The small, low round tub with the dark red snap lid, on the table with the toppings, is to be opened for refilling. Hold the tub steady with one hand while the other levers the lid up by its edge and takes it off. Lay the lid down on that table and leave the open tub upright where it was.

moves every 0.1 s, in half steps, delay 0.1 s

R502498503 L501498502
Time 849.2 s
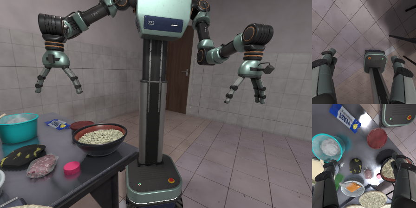C514 R404526398500600500598500520126t500425646i512574647m488574647e380453472 L588526390500600500402500480126t500575645i512426647m488426647e573481467

hold
R507498503499500498500
R516500502498498494500
R524502500497496488500
R535504498493494483500
R544504497493494478500
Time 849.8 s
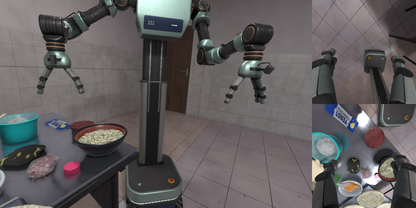C514 R407527397505600499598496521126t500425646i512574647m488574647e380453472 L588526390500600500402500480126t500575645i512426647m488426647e572481467

R554504498492494474500
R562502495489496469500
R568498493487496466500
R574492491484496462500
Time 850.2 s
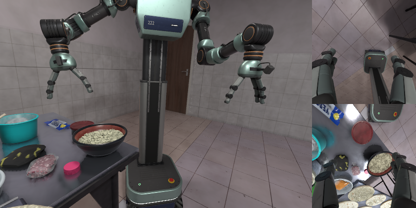C514 R418528396522597494595480526126t500425646i512574647m488574647e381454474 L588526390500600500402500480126t500575645i512426647m488426647e572481467

R576486488480500460500
R577480482478502457500
R572474478477506455500
R566466473475512456500
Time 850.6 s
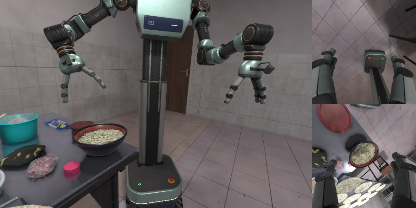C514 R433526392548586482586459531126t500425646i512574647m488574647e381456477 L588526390500600500402500480126t500575645i512426647m488426647e572481467

R556460469474518457500
R544456465472524458500
R528456459473530460500
R509458456475538463500
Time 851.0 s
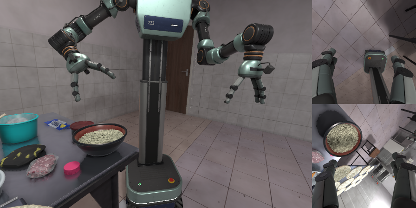C514 R446518385567563461574440531126t500425646i512574647m488574647e382457480 L588526390500600500402500480126t500575645i512426647m488426647e572481467

R489464455476544468500
R469474458481550472500
R450486461487554477500
R431502469494560484500
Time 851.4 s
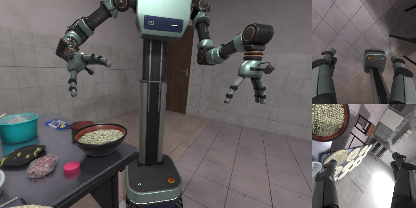C514 R444510375563539433566428520126t500425646i512574647m488574647e383459485 L588526390500600500402500480126t500575645i512426647m488426647e572481467

R416518479501562490500
R408536496508562494500
R400554516516564499500
R395572537526564502500
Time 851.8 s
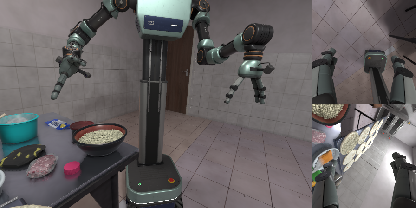C514 R427514369533535412563422493126t500425646i512574647m488574647e385461490 L588526390500600500402500480126t500575645i512426647m488426647e572481467

R400580555533558507500
R413580564537552509500
R426572562541546514500
R449552546542534515500
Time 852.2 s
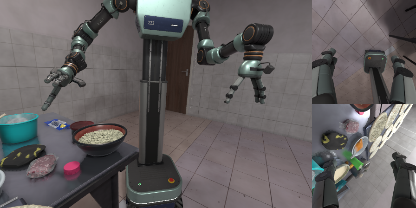C514 R405530379495554416554431452126t500425646i512574647m488574647e386461495 L588526390500600500402500480126t500575645i512426647m488426647e572481467

R467540534543522517500
R488532529544512512500
R502530532546504508500
R516526538547498502500
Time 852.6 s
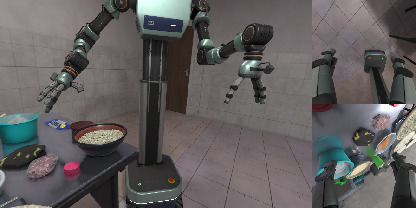C514 R397541387475575438549455426126t500425646i512574647m488574647e390466493 L588526390500600500402500480126t500575645i512426647m488426647e572481467

R527522540545492499500
R534516540543488495500
R540512538542484491500
R543506539538482489500
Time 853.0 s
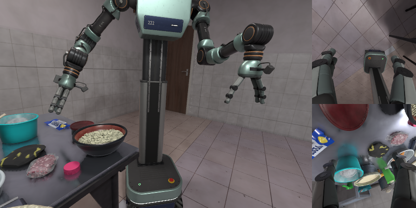C514 R402546395478590464553480417126t500425646i512574647m488574647e393469489 L588526390500600500402500480126t500575645i512426647m488426647e572481467

R543502536535480488500
R543498531530480487500
R539496526525482488500
R534494525523482487500
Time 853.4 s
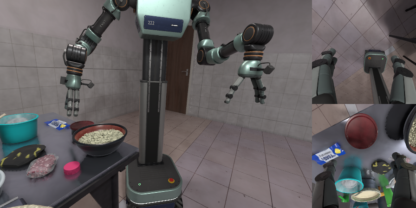C514 R411548403489598485563495422126t500425646i512574647m488574647e395472486 L588526390500600500402500480126t500575645i512426647m488426647e572481467

R529492522518484488500
R524492518513488491500
R518494512508492494500
R510494508505494497500
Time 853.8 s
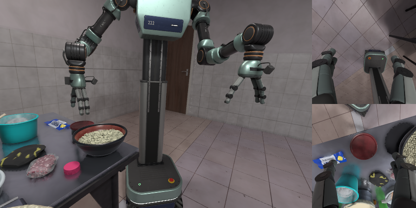C514 R417547407498600498571500430126t500425646i512574647m488574647e396473484 L588526390500600500402500480126t500575645i512426647m488426647e572481467

R505496504
hold
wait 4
R501496504
hold
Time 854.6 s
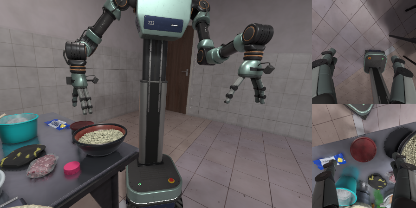C514 R419546408500600500573500431126t500425646i512574647m488574647e397473483 L588526390500600500402500480126t500575645i512426647m488426647e572481467

hold
hold
R501534504t500505500i500495500m500495500
R502572506
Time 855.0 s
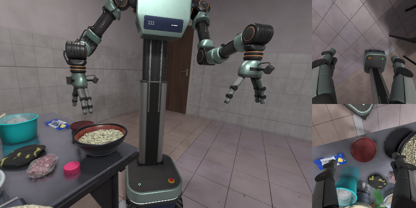C514 R419546408500600500573500431126t500425646i512574647m488574647e397473484 L588526390500600500402500480126t500575645i512426647m488426647e572481467

R504590507
R503580505t500504500i500496500m500496500
R502560503500500500500i500496500m500496500
R501532502t500503500i500496500m500496500
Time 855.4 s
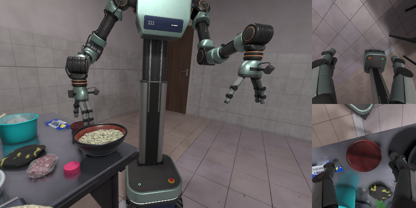C514 R419562409500600500573500431120t500431646i512568647m488568647e406480484 L588526390500600500402500480126t500575645i512426647m488426647e572481467

R500512500t500503500i500496500m500496500
R501502502t500503500i500496500m500496500
Rt500503500i500496500m500496500
Rt500503500i500496500m500496500
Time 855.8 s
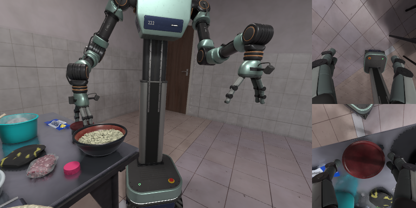C514 R419567409500600500573500431110t500435646i512562647m488562647e409482483 L588526390500600500402500480126t500575645i512426647m488426647e572481467

Rt500503500i500496500m500496500
Rt500503500i500496500m500496500
Rt500503500i500496500m500496500
Rt500503500i500496500m500496500
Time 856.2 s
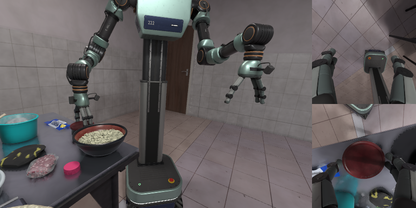C514 R419567409500600500573500431101t500439646i512557647m488557647e409482483 L588526390500600500402500480126t500575645i512426647m488426647e572481467

Rt500503500i500496500m500496500
Rt500500499i500496500m500496500
Ri500500499m500500499
Rt500510501i500494501m500494501
Rt500522501i500487501m500487501
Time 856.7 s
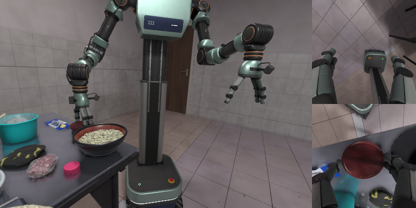C514 R419567409500600500573500431098t500439645i512555646m488555646e409482483 L588526390500600500402500480126t500575645i512426647m488426647e572481467

Rt500528500i500481500m500480500
Ri500480500m500480500
R499494503t500527499i500477499m500478499 L499498503498502501500t500496500i500504500m500504500
R499468503 L486494497487506506500t500495500i500505500m500505500
R502438499 L471490493476512511500t500495500i500505500m500505500
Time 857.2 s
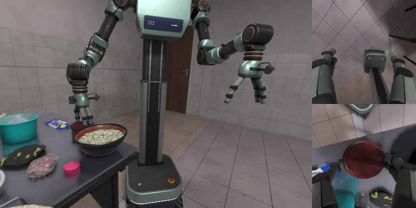C514 R419567409500600500573500431094t500443646i512554647m488554647e409482483 L588526390500600500402500480126t500574646i512427647m488427647e572481467

R515416487t500528499i500479500m500479500 L463486491470516513500t500496500i500504500m500504500
R532408476500502500500 L460484491467518515500t500496500i500504500m500504500
R553418457500504500500 L461486488467518515500t500499500i500501500m500501500
R567436443500506500500 L462488487467518515500t500489503i500509502m500509502
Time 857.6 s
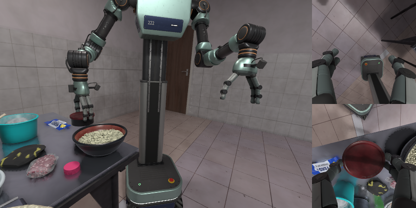C514 R422552406500600500572500431094t500443646i512553647m488554647e404479483 L581524388490598481401489492118t500568646i512433647m488433647e571485475

R579446435500506500500 L463488484467518515500t500499500i500501500m500501500
R581446434500506500500 L462488487467518515500t500490502i500509502m500509502
R579446435500506500500 L461488488467518515500t500504498i500497499m500497499
R576446437500506500500 L460486491467518515500t500493501i500506501m500506501
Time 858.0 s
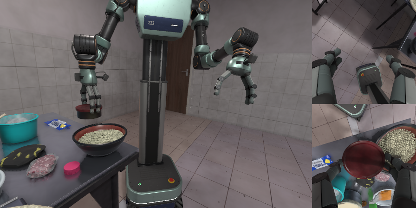C514 R437540394500600500569500428094t500443646i512554647m488554647e418485471 L572521384477589462403478508108t500563647i512438648m488438648e570488482

R576446437500504500500 L461486488468518517500t500505498i500495498m500495498
R576446437500504500500 L462488487468518517500t500504499
R579446435499506498500 L461490485467518515500
R576448437499506498500 L462488487467516515500
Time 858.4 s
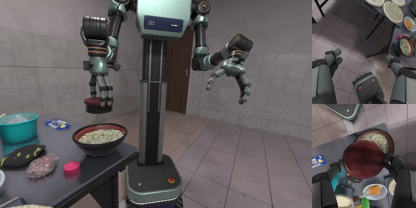C514 R452529380500600500567500426094t500443646i512554647m488554647e437486456 L563519381461575447408472526108t500563646i512437647m488437647e570489489

R576446434498506501500 L458486487465518516500i500499500m500499500
R575444435498506501500 L459486486465518516500
R577444436 L459488486467518515500
R576446437500504500500 L459488486467518515500
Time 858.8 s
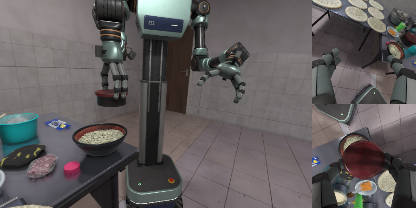C514 R468519366500600500564500423094t500443646i512554647m488554647e453480442 L555516377447556437415471544114t500566646i512435646m488435646e570490492

R577446436500506500500 L458488485467518515500
R575448435497506499500 L460488483467518515500
R576450437497506499500 L459488486467518515500
R580452444499506498500 L458488485467518515500
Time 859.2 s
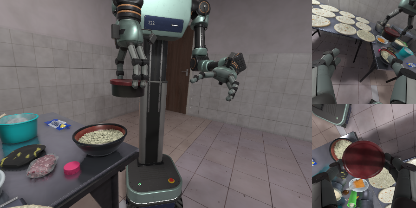C514 R484508352500600500561500421094t500443646i512554647m488554647e465467428 L546514373434535434425474561114t500566646i512435647m488435647e569490491

R587460468 L457488483467518515500
R584476499500502500500 L457488483467518515500
R572488521 L453490481468516514500
R554492531 L446490474475514512500
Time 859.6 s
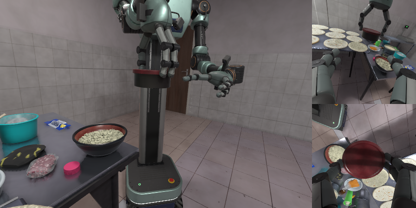C514 R501501344500600500558501419094t500443646i512554647m488554647e475453420 L537511370423512437436482575114t500566646i512435647m488435647e567488484

R526498524 L430492460484508506500
R508498512499500498500 L413492445494504502500
L408496442
L413496443
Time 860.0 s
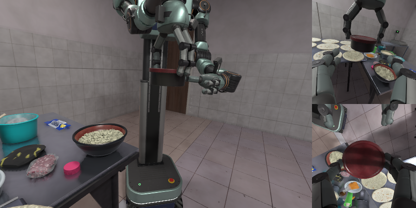C514 R509500348500600500558500419094t500443646i512554647m488554647e480454422 L524510362419499442442488581114t500566646i512435647m488435647e562483471

R497498502 L432498456
L454498468
L477498484
hold
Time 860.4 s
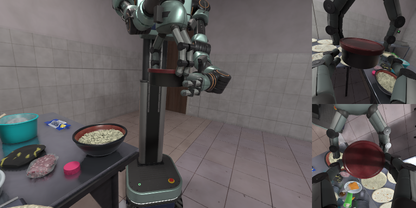C514 R508500348500600500558500419094t500443646i512554647m488554647e480454422 L508510351419500442442488581114t500566646i512435647m488435647e557473456

hold
hold
hold
hold
L500494507
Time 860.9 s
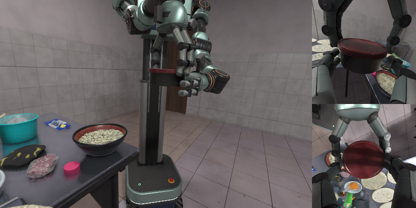C514 R508500348500600500558500419094t500443646i512554647m488554647e480454422 L508510351419500442442488581114t500566646i512435647m488435647e557473456

hold
hold
hold
hold
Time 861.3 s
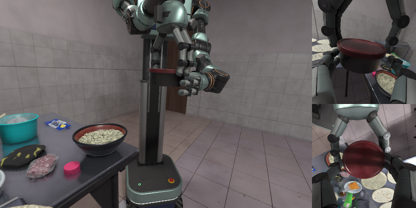C514 R508500348500600500558500419094t500443646i512554647m488554647e480454422 L508509351419500442442488581114t500566646i512435647m488435647e556474457

Lt500487500i500514500
Lt500483501i500529502
L501496504t500483501i500531502
Lt500484499i500531499
Lt500487498i500531498
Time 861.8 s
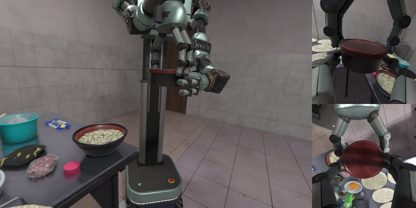C514 R508500349500600500558500419094t500442646i512553647m488553647e480454422 L508510351419500442442488581094t500552646i512447648m488435647e557474457

Lt500486498i500531498
Lt500481497
Lt500475496
Lt500470495
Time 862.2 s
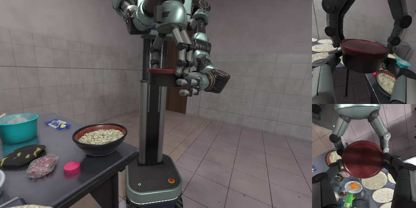C514 R508500348500600500558500419094t500442645i512553647m488553647e480454422 L508509351419500441442488580091t500549645i512447648m488435647e556474457

Lt500465494
Lt500461492
hold
hold
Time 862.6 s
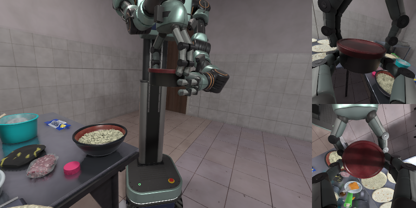C514 R508500348500600500558500418094t500443646i512554647m488554647e480454422 L508509351419500442442488581087t500541646i512441647m488435647e556474458

R499494506497500499500
R497492507495500496500
R497490507494498494500
R497488507491498494500 Lt500502499
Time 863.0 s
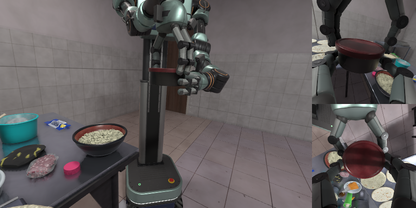C514 R508500348502600497558497418094t500443646i512554647m488554647e480455423 L508509351419500442442489581086t500541646i512440647m488435647e556474458

R497486507491500494500
R498488508491500494500 Lt500500498
Lt500490498
R501496502 Lt500481498
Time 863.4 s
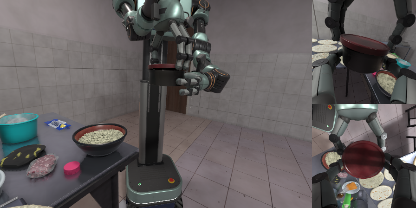C514 R508498349506600492558491419094t500443645i512553647m488553647e479459426 L508509351419500441442488581092t500551644i512448648m488435647e556474457

Lt500480498
hold
R500496500t500526500i500481500m500481500
R500486500t500523500i500483500m500483500
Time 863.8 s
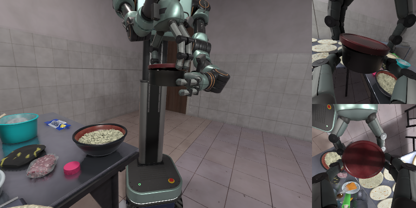C514 R508498349506600492558490419094t500443645i512553647m488553647e479460427 L508509351419500441442488580091t500549644i512448648m488435647e556474457

R501474502t500521500i500485500m500485500
R503464501504500502500t500520501i500486500m500486500
R497468499510500508500t500519501m500486500
R481476486510500508500t500518501i500487500m500487500
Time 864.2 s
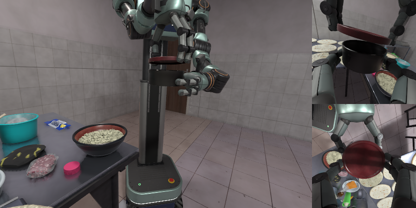C514 R508493349505600494558492419094t500443646i512554647m488554647e480458426 L508509351419500442442488581091t500549644i512448648m488435647e556474457

R457490476509500506500t500517501
R430500475505498504500i500488500m500488500
R410510484504498502500
R395520501501498502500
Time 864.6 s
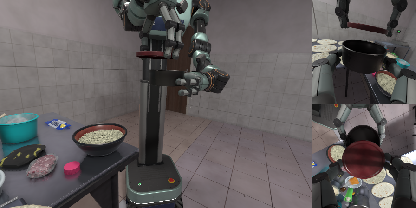C514 R498492344500600499559499419095t500442646i512554647m488554647e475452419 L508509351419500442442488581091t500549644i512448648m488435647e556474457

R393526516500496500500
R393530524500496500500t500516501
R393532524500496500500
R394532521500496500500
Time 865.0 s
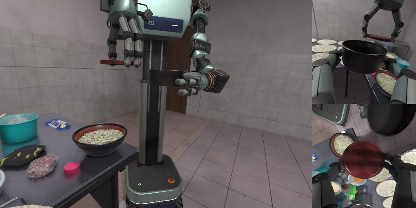C514 R476498346500600500560500420095t500442646i512554647m488554646e462461421 L508509351419500442442488581091t500549644i512448648m488435647e556474457

R395532523501496502500
R392534526501496502500
R396536529500496500500
R401538535500496500500
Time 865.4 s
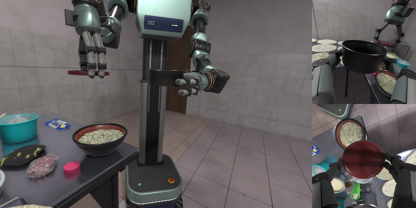C514 R454505351500600500563500422095t500442646i512554647m488554646e446468426 L508509351419500442442488581091t500549644i512448648m488435647e556474457

R404542540500496500500
R409546547500496500500
R414548551500496500500
R416554559501496502500
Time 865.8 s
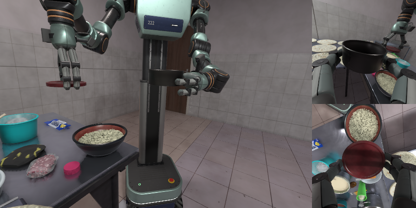C514 R434514359500600500565500424095t500442646i512554647m488554646e429473435 L508509351419500442442488581091t500549644i512448648m488435647e556474457

R423554561500496500500
R430556564500496500500
R430558568500496500500
R433558569500496500500
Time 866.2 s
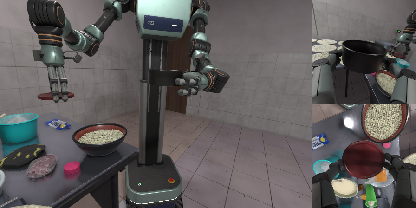C514 R418527371500600500567500426095t500442646i512554647m488554646e412475449 L508509351419500442442488581091t500549644i512448648m488435647e556474457

R435558568500496500500
R436564567500496500500
R443570562500496500500
R454584550
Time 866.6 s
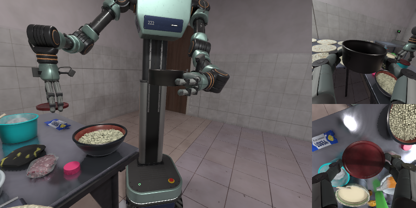C514 R405540385500600500569500428095t500442646i512554647m488554646e399472462 L508509351419500442442488581091t500549644i512448648m488435647e556474457

R465596538
R483602521
R493598512
R501584504
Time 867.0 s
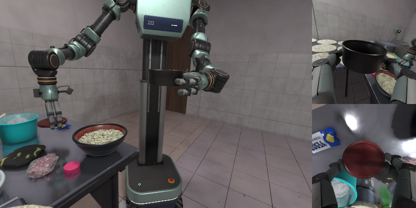C514 R399560391501600501570500428095t500442646i512554647m488554646e401474467 L508509351419500442442488581091t500549644i512448648m488435647e557474457

R501564502
R503540501
R501524502
R501510504
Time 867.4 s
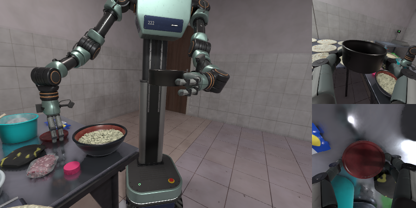C514 R399573391501600501570500429095t500442646i512554647m488554646e409478462 L508509351419500442442488581091t500549644i512448648m488435647e556474457

R501500502498500501500
R501498502
hold
Rt500512501i500491501m500491501
Rt500504500i500497500m500497500
Rt500499500i500501500m500501500
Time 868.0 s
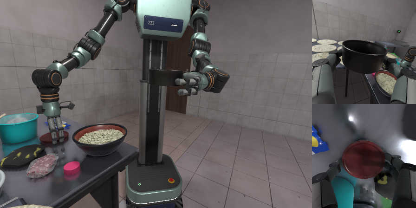C514 R399574391500600500570500429096t500441645i512554646m488554646e410479462 L508509351419500442442488581091t500549644i512448648m488435647e556474457

Rt500498500i500502500m500502500
R501496502t500497500i500503500m500503500
R501494502t500496500i500505500m500504500
R501488502t500492500i500510500m500510500
R502476503t500494500
R502462503t500497500m500506500
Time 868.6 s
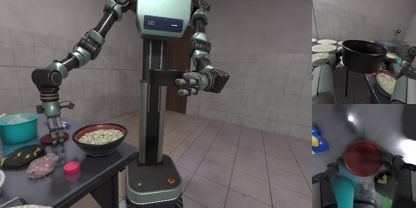C514 R399573391500600500570500429107t500436645i512560647m488559646e409479462 L508509351419500442442488581091t500549644i512448648m488435647e556474457

R501438504
R501416502t500501500
R505398497
R513394491
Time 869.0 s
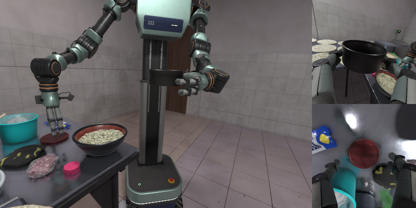C514 R399561391500600500570500429115t500433645i512565647m488565647e403476467 L508509351419500442442488581091t500549644i512448648m488435647e556474457

R528398477
R544408461500502500500
R558416447500504500500
R565426439
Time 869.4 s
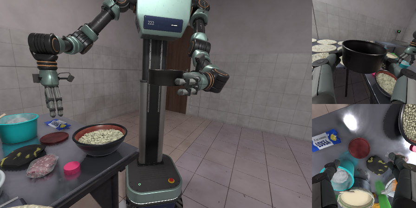C514 R403541386500600500570500428115t500433645i512565647m488565647e397471465 L508509351419500442442488581091t500549644i512448648m488435647e557474457

R567434438502504499500
R567434438500504500500
R565434439500504500500
R565432439500504500500
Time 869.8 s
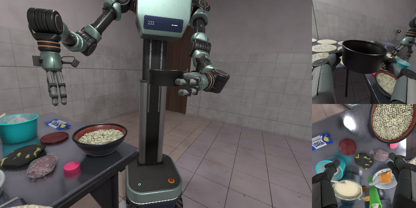C514 R418526372500600500567500426115t500433645i512565647m488565647e411474449 L508509351419500442442488581091t500549644i512448648m488435647e556474457

R567432438500504500500
R569432437500504500500
R571436440500504500500
R573438444498504501500
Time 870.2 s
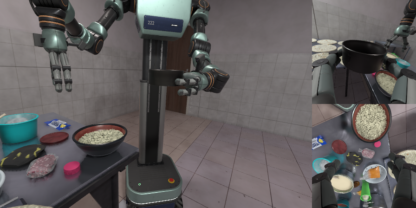C514 R430514360500600501565500424115t500433645i512565647m488565647e423473438 L508509351419500442442488581091t500549644i512448648m488435647e556474457

R581440448498504501500
R588446455500504500500
R596454464500504500500
R603462470498504501500
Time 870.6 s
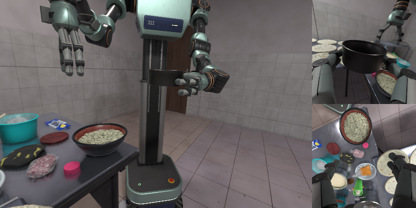C514 R446502349500600501563500422115t500433645i512565647m488565647e438466425 L508509351419500442442488581091t500549644i512448648m488435647e556474457

R606472479498504501500
R609478487
R610486496499504498500
R613488499499504498500
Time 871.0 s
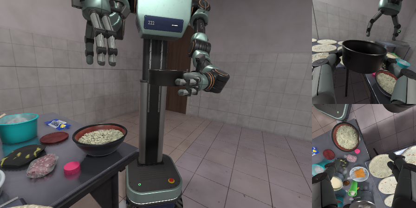C514 R467496343499600500561501421115t500433645i512565647m488565647e455460419 L508509351419500442442488581091t500549644i512448648m488435647e556474457

R611492500500504500500
R610490503500504500500
R603494517
R596498532
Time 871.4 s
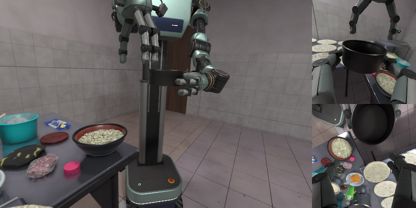C514 R490495342500600501559501419115t500433645i512565647m488565647e469453417 L508509351419500442442488581091t500549644i512448648m488435647e556474457

R574500539
R553500536
R524500522
hold
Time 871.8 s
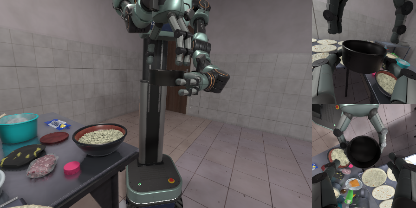C514 R506495348500600500558500419115t500433645i512565647m488565647e479453422 L508509351419500442442488581091t500549644i512448648m488435647e556474457

hold
R498498501
R499500503t500505500i500496500m500496500
R502512506i500495500m500495500
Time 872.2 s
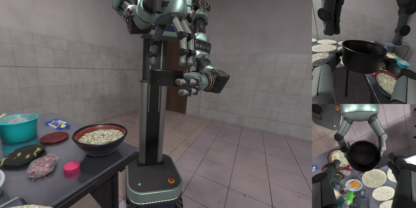C514 R507495349500600500558500419115t500433645i512565647m488565647e480453422 L508509351419500442442488581091t500549644i512448648m488435647e556474457

R503524508t500505500i500495500m500495500
R502528506t500503500i500495500m500495500
R499522503i500495500m500495500
R498512504t500502500i500495500m500495500
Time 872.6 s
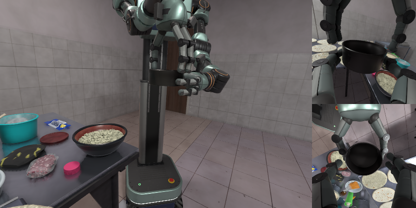C514 R508499350500600500558500419104t500439645i512560647m488560646e480455423 L508509351419500442442488581091t500549644i512448648m488435647e556474457

R498504504t500502500i500495500m500495500
Rt500503500i500495500m500495500
Rt500503500i500495500m500495500
R499496503t500504500i500495500m500495500
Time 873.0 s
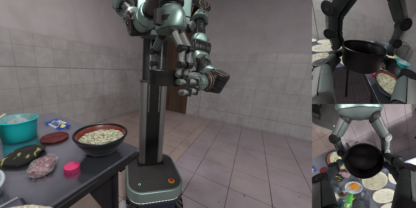C514 R508501350500600501558500419096t500441645i512554646m488554646e480455423 L508509351419500442442488581091t500549644i512448648m488435647e556474457

Rt500504500i500495500m500494500
Rt500504500i500495500m500499500
Rt500500501i500499500m500499500
Rt500505501i500495501m500495501
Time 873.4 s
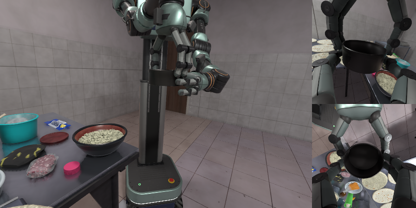C514 R508501349500600500558500419089t500444645i512550646m488551646e480455423 L508509351419500442442488581091t500549644i512448648m488435647e556474457

Rt500511501i500491501m500490501
Rt500515500i500488500m500488500
hold
Rt500515500i500488500m500487500
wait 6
R498496504 L499496503t500491500i500516500
Lt500499500i500500501
R497498502 Lt500501500i500498500m500498500
L499498503t500502500i500497500m500497500
R497498502 Lt500503500i500497500m500495500
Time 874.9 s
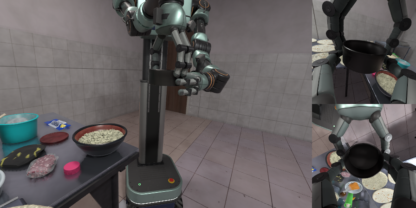C514 R507501349500600500558500419086t500446646i512550647m488550647e480455423 L508509351419500442442488581094t500551644i512446649m488434647e556474457

R493496500 L503496505t500512501i500491500m500493500
R478496488 L517496518t500521500i500487499
R458496477 L531496528t500517501i500488498
R433502480 L542498537t500509500m500500501
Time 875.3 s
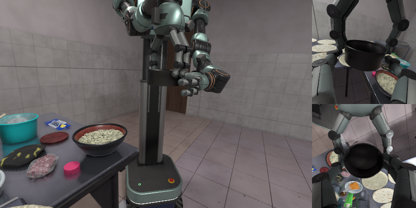C514 R506501348500600501558500419086t500446646i512549647m488550647e478455422 L509509352419500442442488581113t500562645i512438649m488427646e557475458

R416512494 L546496539t500501501i500496499m500503501
R410530524500496500500 L548498540m500504500
R415542552500494500500 L548496540
R420546568498494501500 L545496538
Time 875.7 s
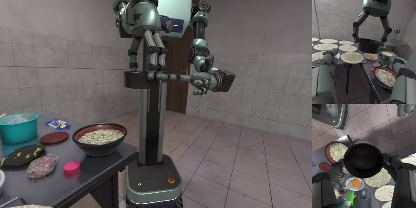C514 R490504347500600501559500419086t500446646i512549647m488550647e469460423 L518509359419501442442488581124t500571645i512431647m488428647e559482468

R423546571498494501500 L541498535
R424548570500494500500 L526498521
R423550568 L511498509
R420550568501494502500
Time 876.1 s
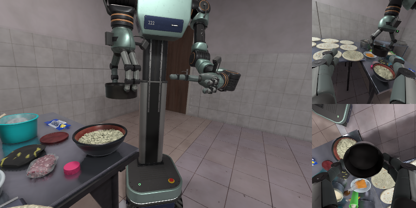C514 R474514361500600499563499422086t500446646i512549647m488550647e458476437 L527509365419500442442488581124t500571646i512430647m488430647e563485474

R422548567501494502500
R423548568500494500500
R425546567500496500500
R424548570502494499500
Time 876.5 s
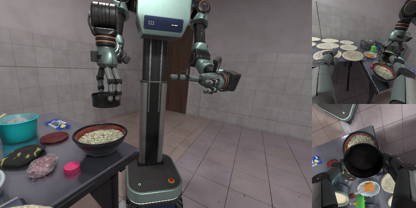C514 R458525374500600499566500424086t500446646i512549647m488550647e444485451 L526509365419500442442488581124t500571646i512430647m488430647e563485474

R423550568500494500500
R423550568500494500500
R425548567500496500500
R423548568501496502500
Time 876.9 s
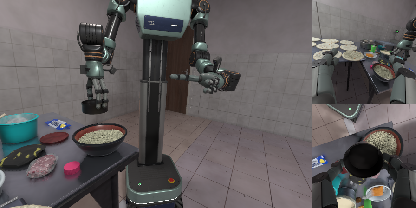C514 R443535388500600500569499427086t500446646i512549647m488550647e425486466 L526509365419500442442488581124t500571646i512430647m488430647e563485474

R424548570501494502500
R426548566500494500500
R430554564500494500500
R446568548
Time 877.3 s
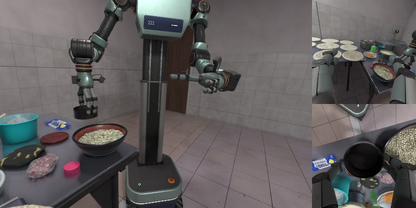C514 R427546402500600500571500430086t500446646i512549647m488550647e407480479 L526509365419500442442488581124t500571646i512430647m488430647e563485474

R465582533500498500500
R485578517
R497562507
R503540501
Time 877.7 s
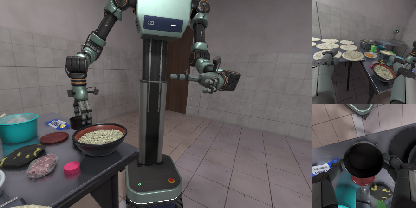C514 R419562409500600500573500431086t500446646i512549647m488550647e405479484 L526509365419500442442488581124t500571646i512430647m488430647e563485474

R502524503
R501510502
hold
hold
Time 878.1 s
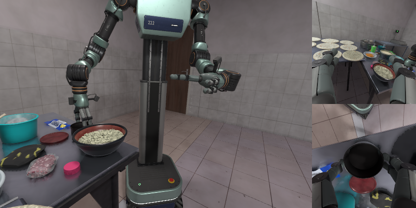C514 R419568409500600500573500431086t500446646i512549647m488550647e409482484 L526509365419500442442488581124t500571646i512430647m488430647e563485474

hold
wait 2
L503498501
hold
hold
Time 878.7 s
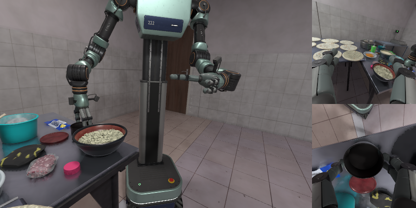C514 R419568409500600500573500431086t500446646i512549647m488550647e409482483 L526509365419500442442488581124t500571646i512430647m488430647e563485474

hold
Rt500511500i500491500m500491500
Rt500504500i500497500m500497500
Rt500499500i500501500m500501500
R501498502t500498500i500502500m500502500
R501494502t500497500i500503500m500503500
R501488502t500496500i500504500m500504500
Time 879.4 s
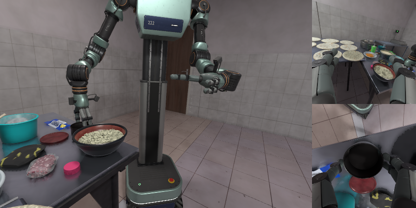C514 R419568409500600500573500431091t500444646i512551647m488552647e409482483 L527509365419500442442488581124t500571646i512430647m488430647e564485474

R501476502t500490500i500512500m500512500
R501462502t500489500i500514500m500514500
R501440502i500512500
R499422503
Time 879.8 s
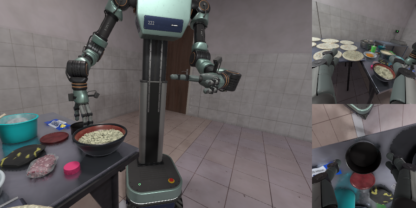C514 R419563409500600500572500431113t500434646i512563647m488563647e407480484 L527509365419500442442488581124t500571646i512430647m488430647e564485474

R501412502
R501414502
R501430502
R502448503
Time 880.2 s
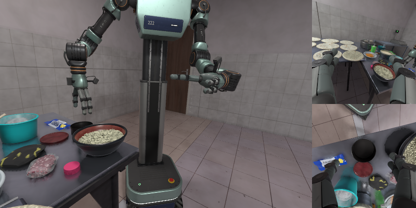C514 R419545409500600500573500431118t500431645i512567647m488566647e397473484 L527509365419500442442488581124t500571646i512430647m488430647e564485474

R502470503
hold
hold
hold
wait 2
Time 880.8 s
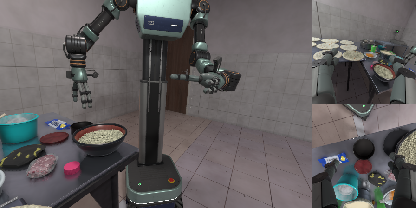C514 R419541409500600500573500431119t500431645i512567647m488566647e392469483 L527509365419500442442488581124t500571646i512430647m488430647e564485474

R503498501
hold
hold
R501498502
hold
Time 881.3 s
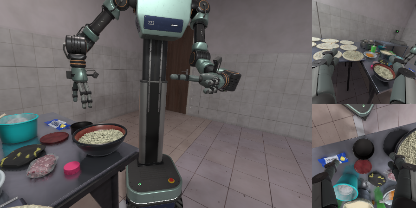C514 R419541409500600500573500431119t500431645i512567647m488566647e392469483 L527509365419500442442488581124t500571646i512430647m488430647e564485474

hold
hold
hold
hold
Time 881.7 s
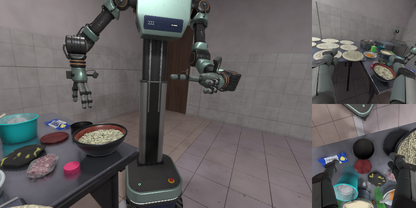C514 R419541409500600500573500431119t500431645i512567647m488566647e392469483 L527509365419500442442488581124t500571646i512430647m488430647e564485474

hold
hold
hold
hold
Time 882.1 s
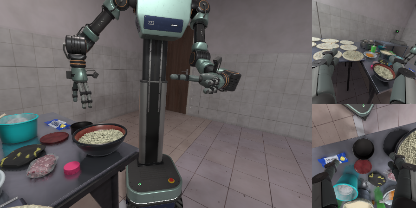C514 R419541409500600500573500431119t500431645i512567647m488566647e392469483 L527509365419500442442488581124t500571646i512430647m488430647e564485474

done
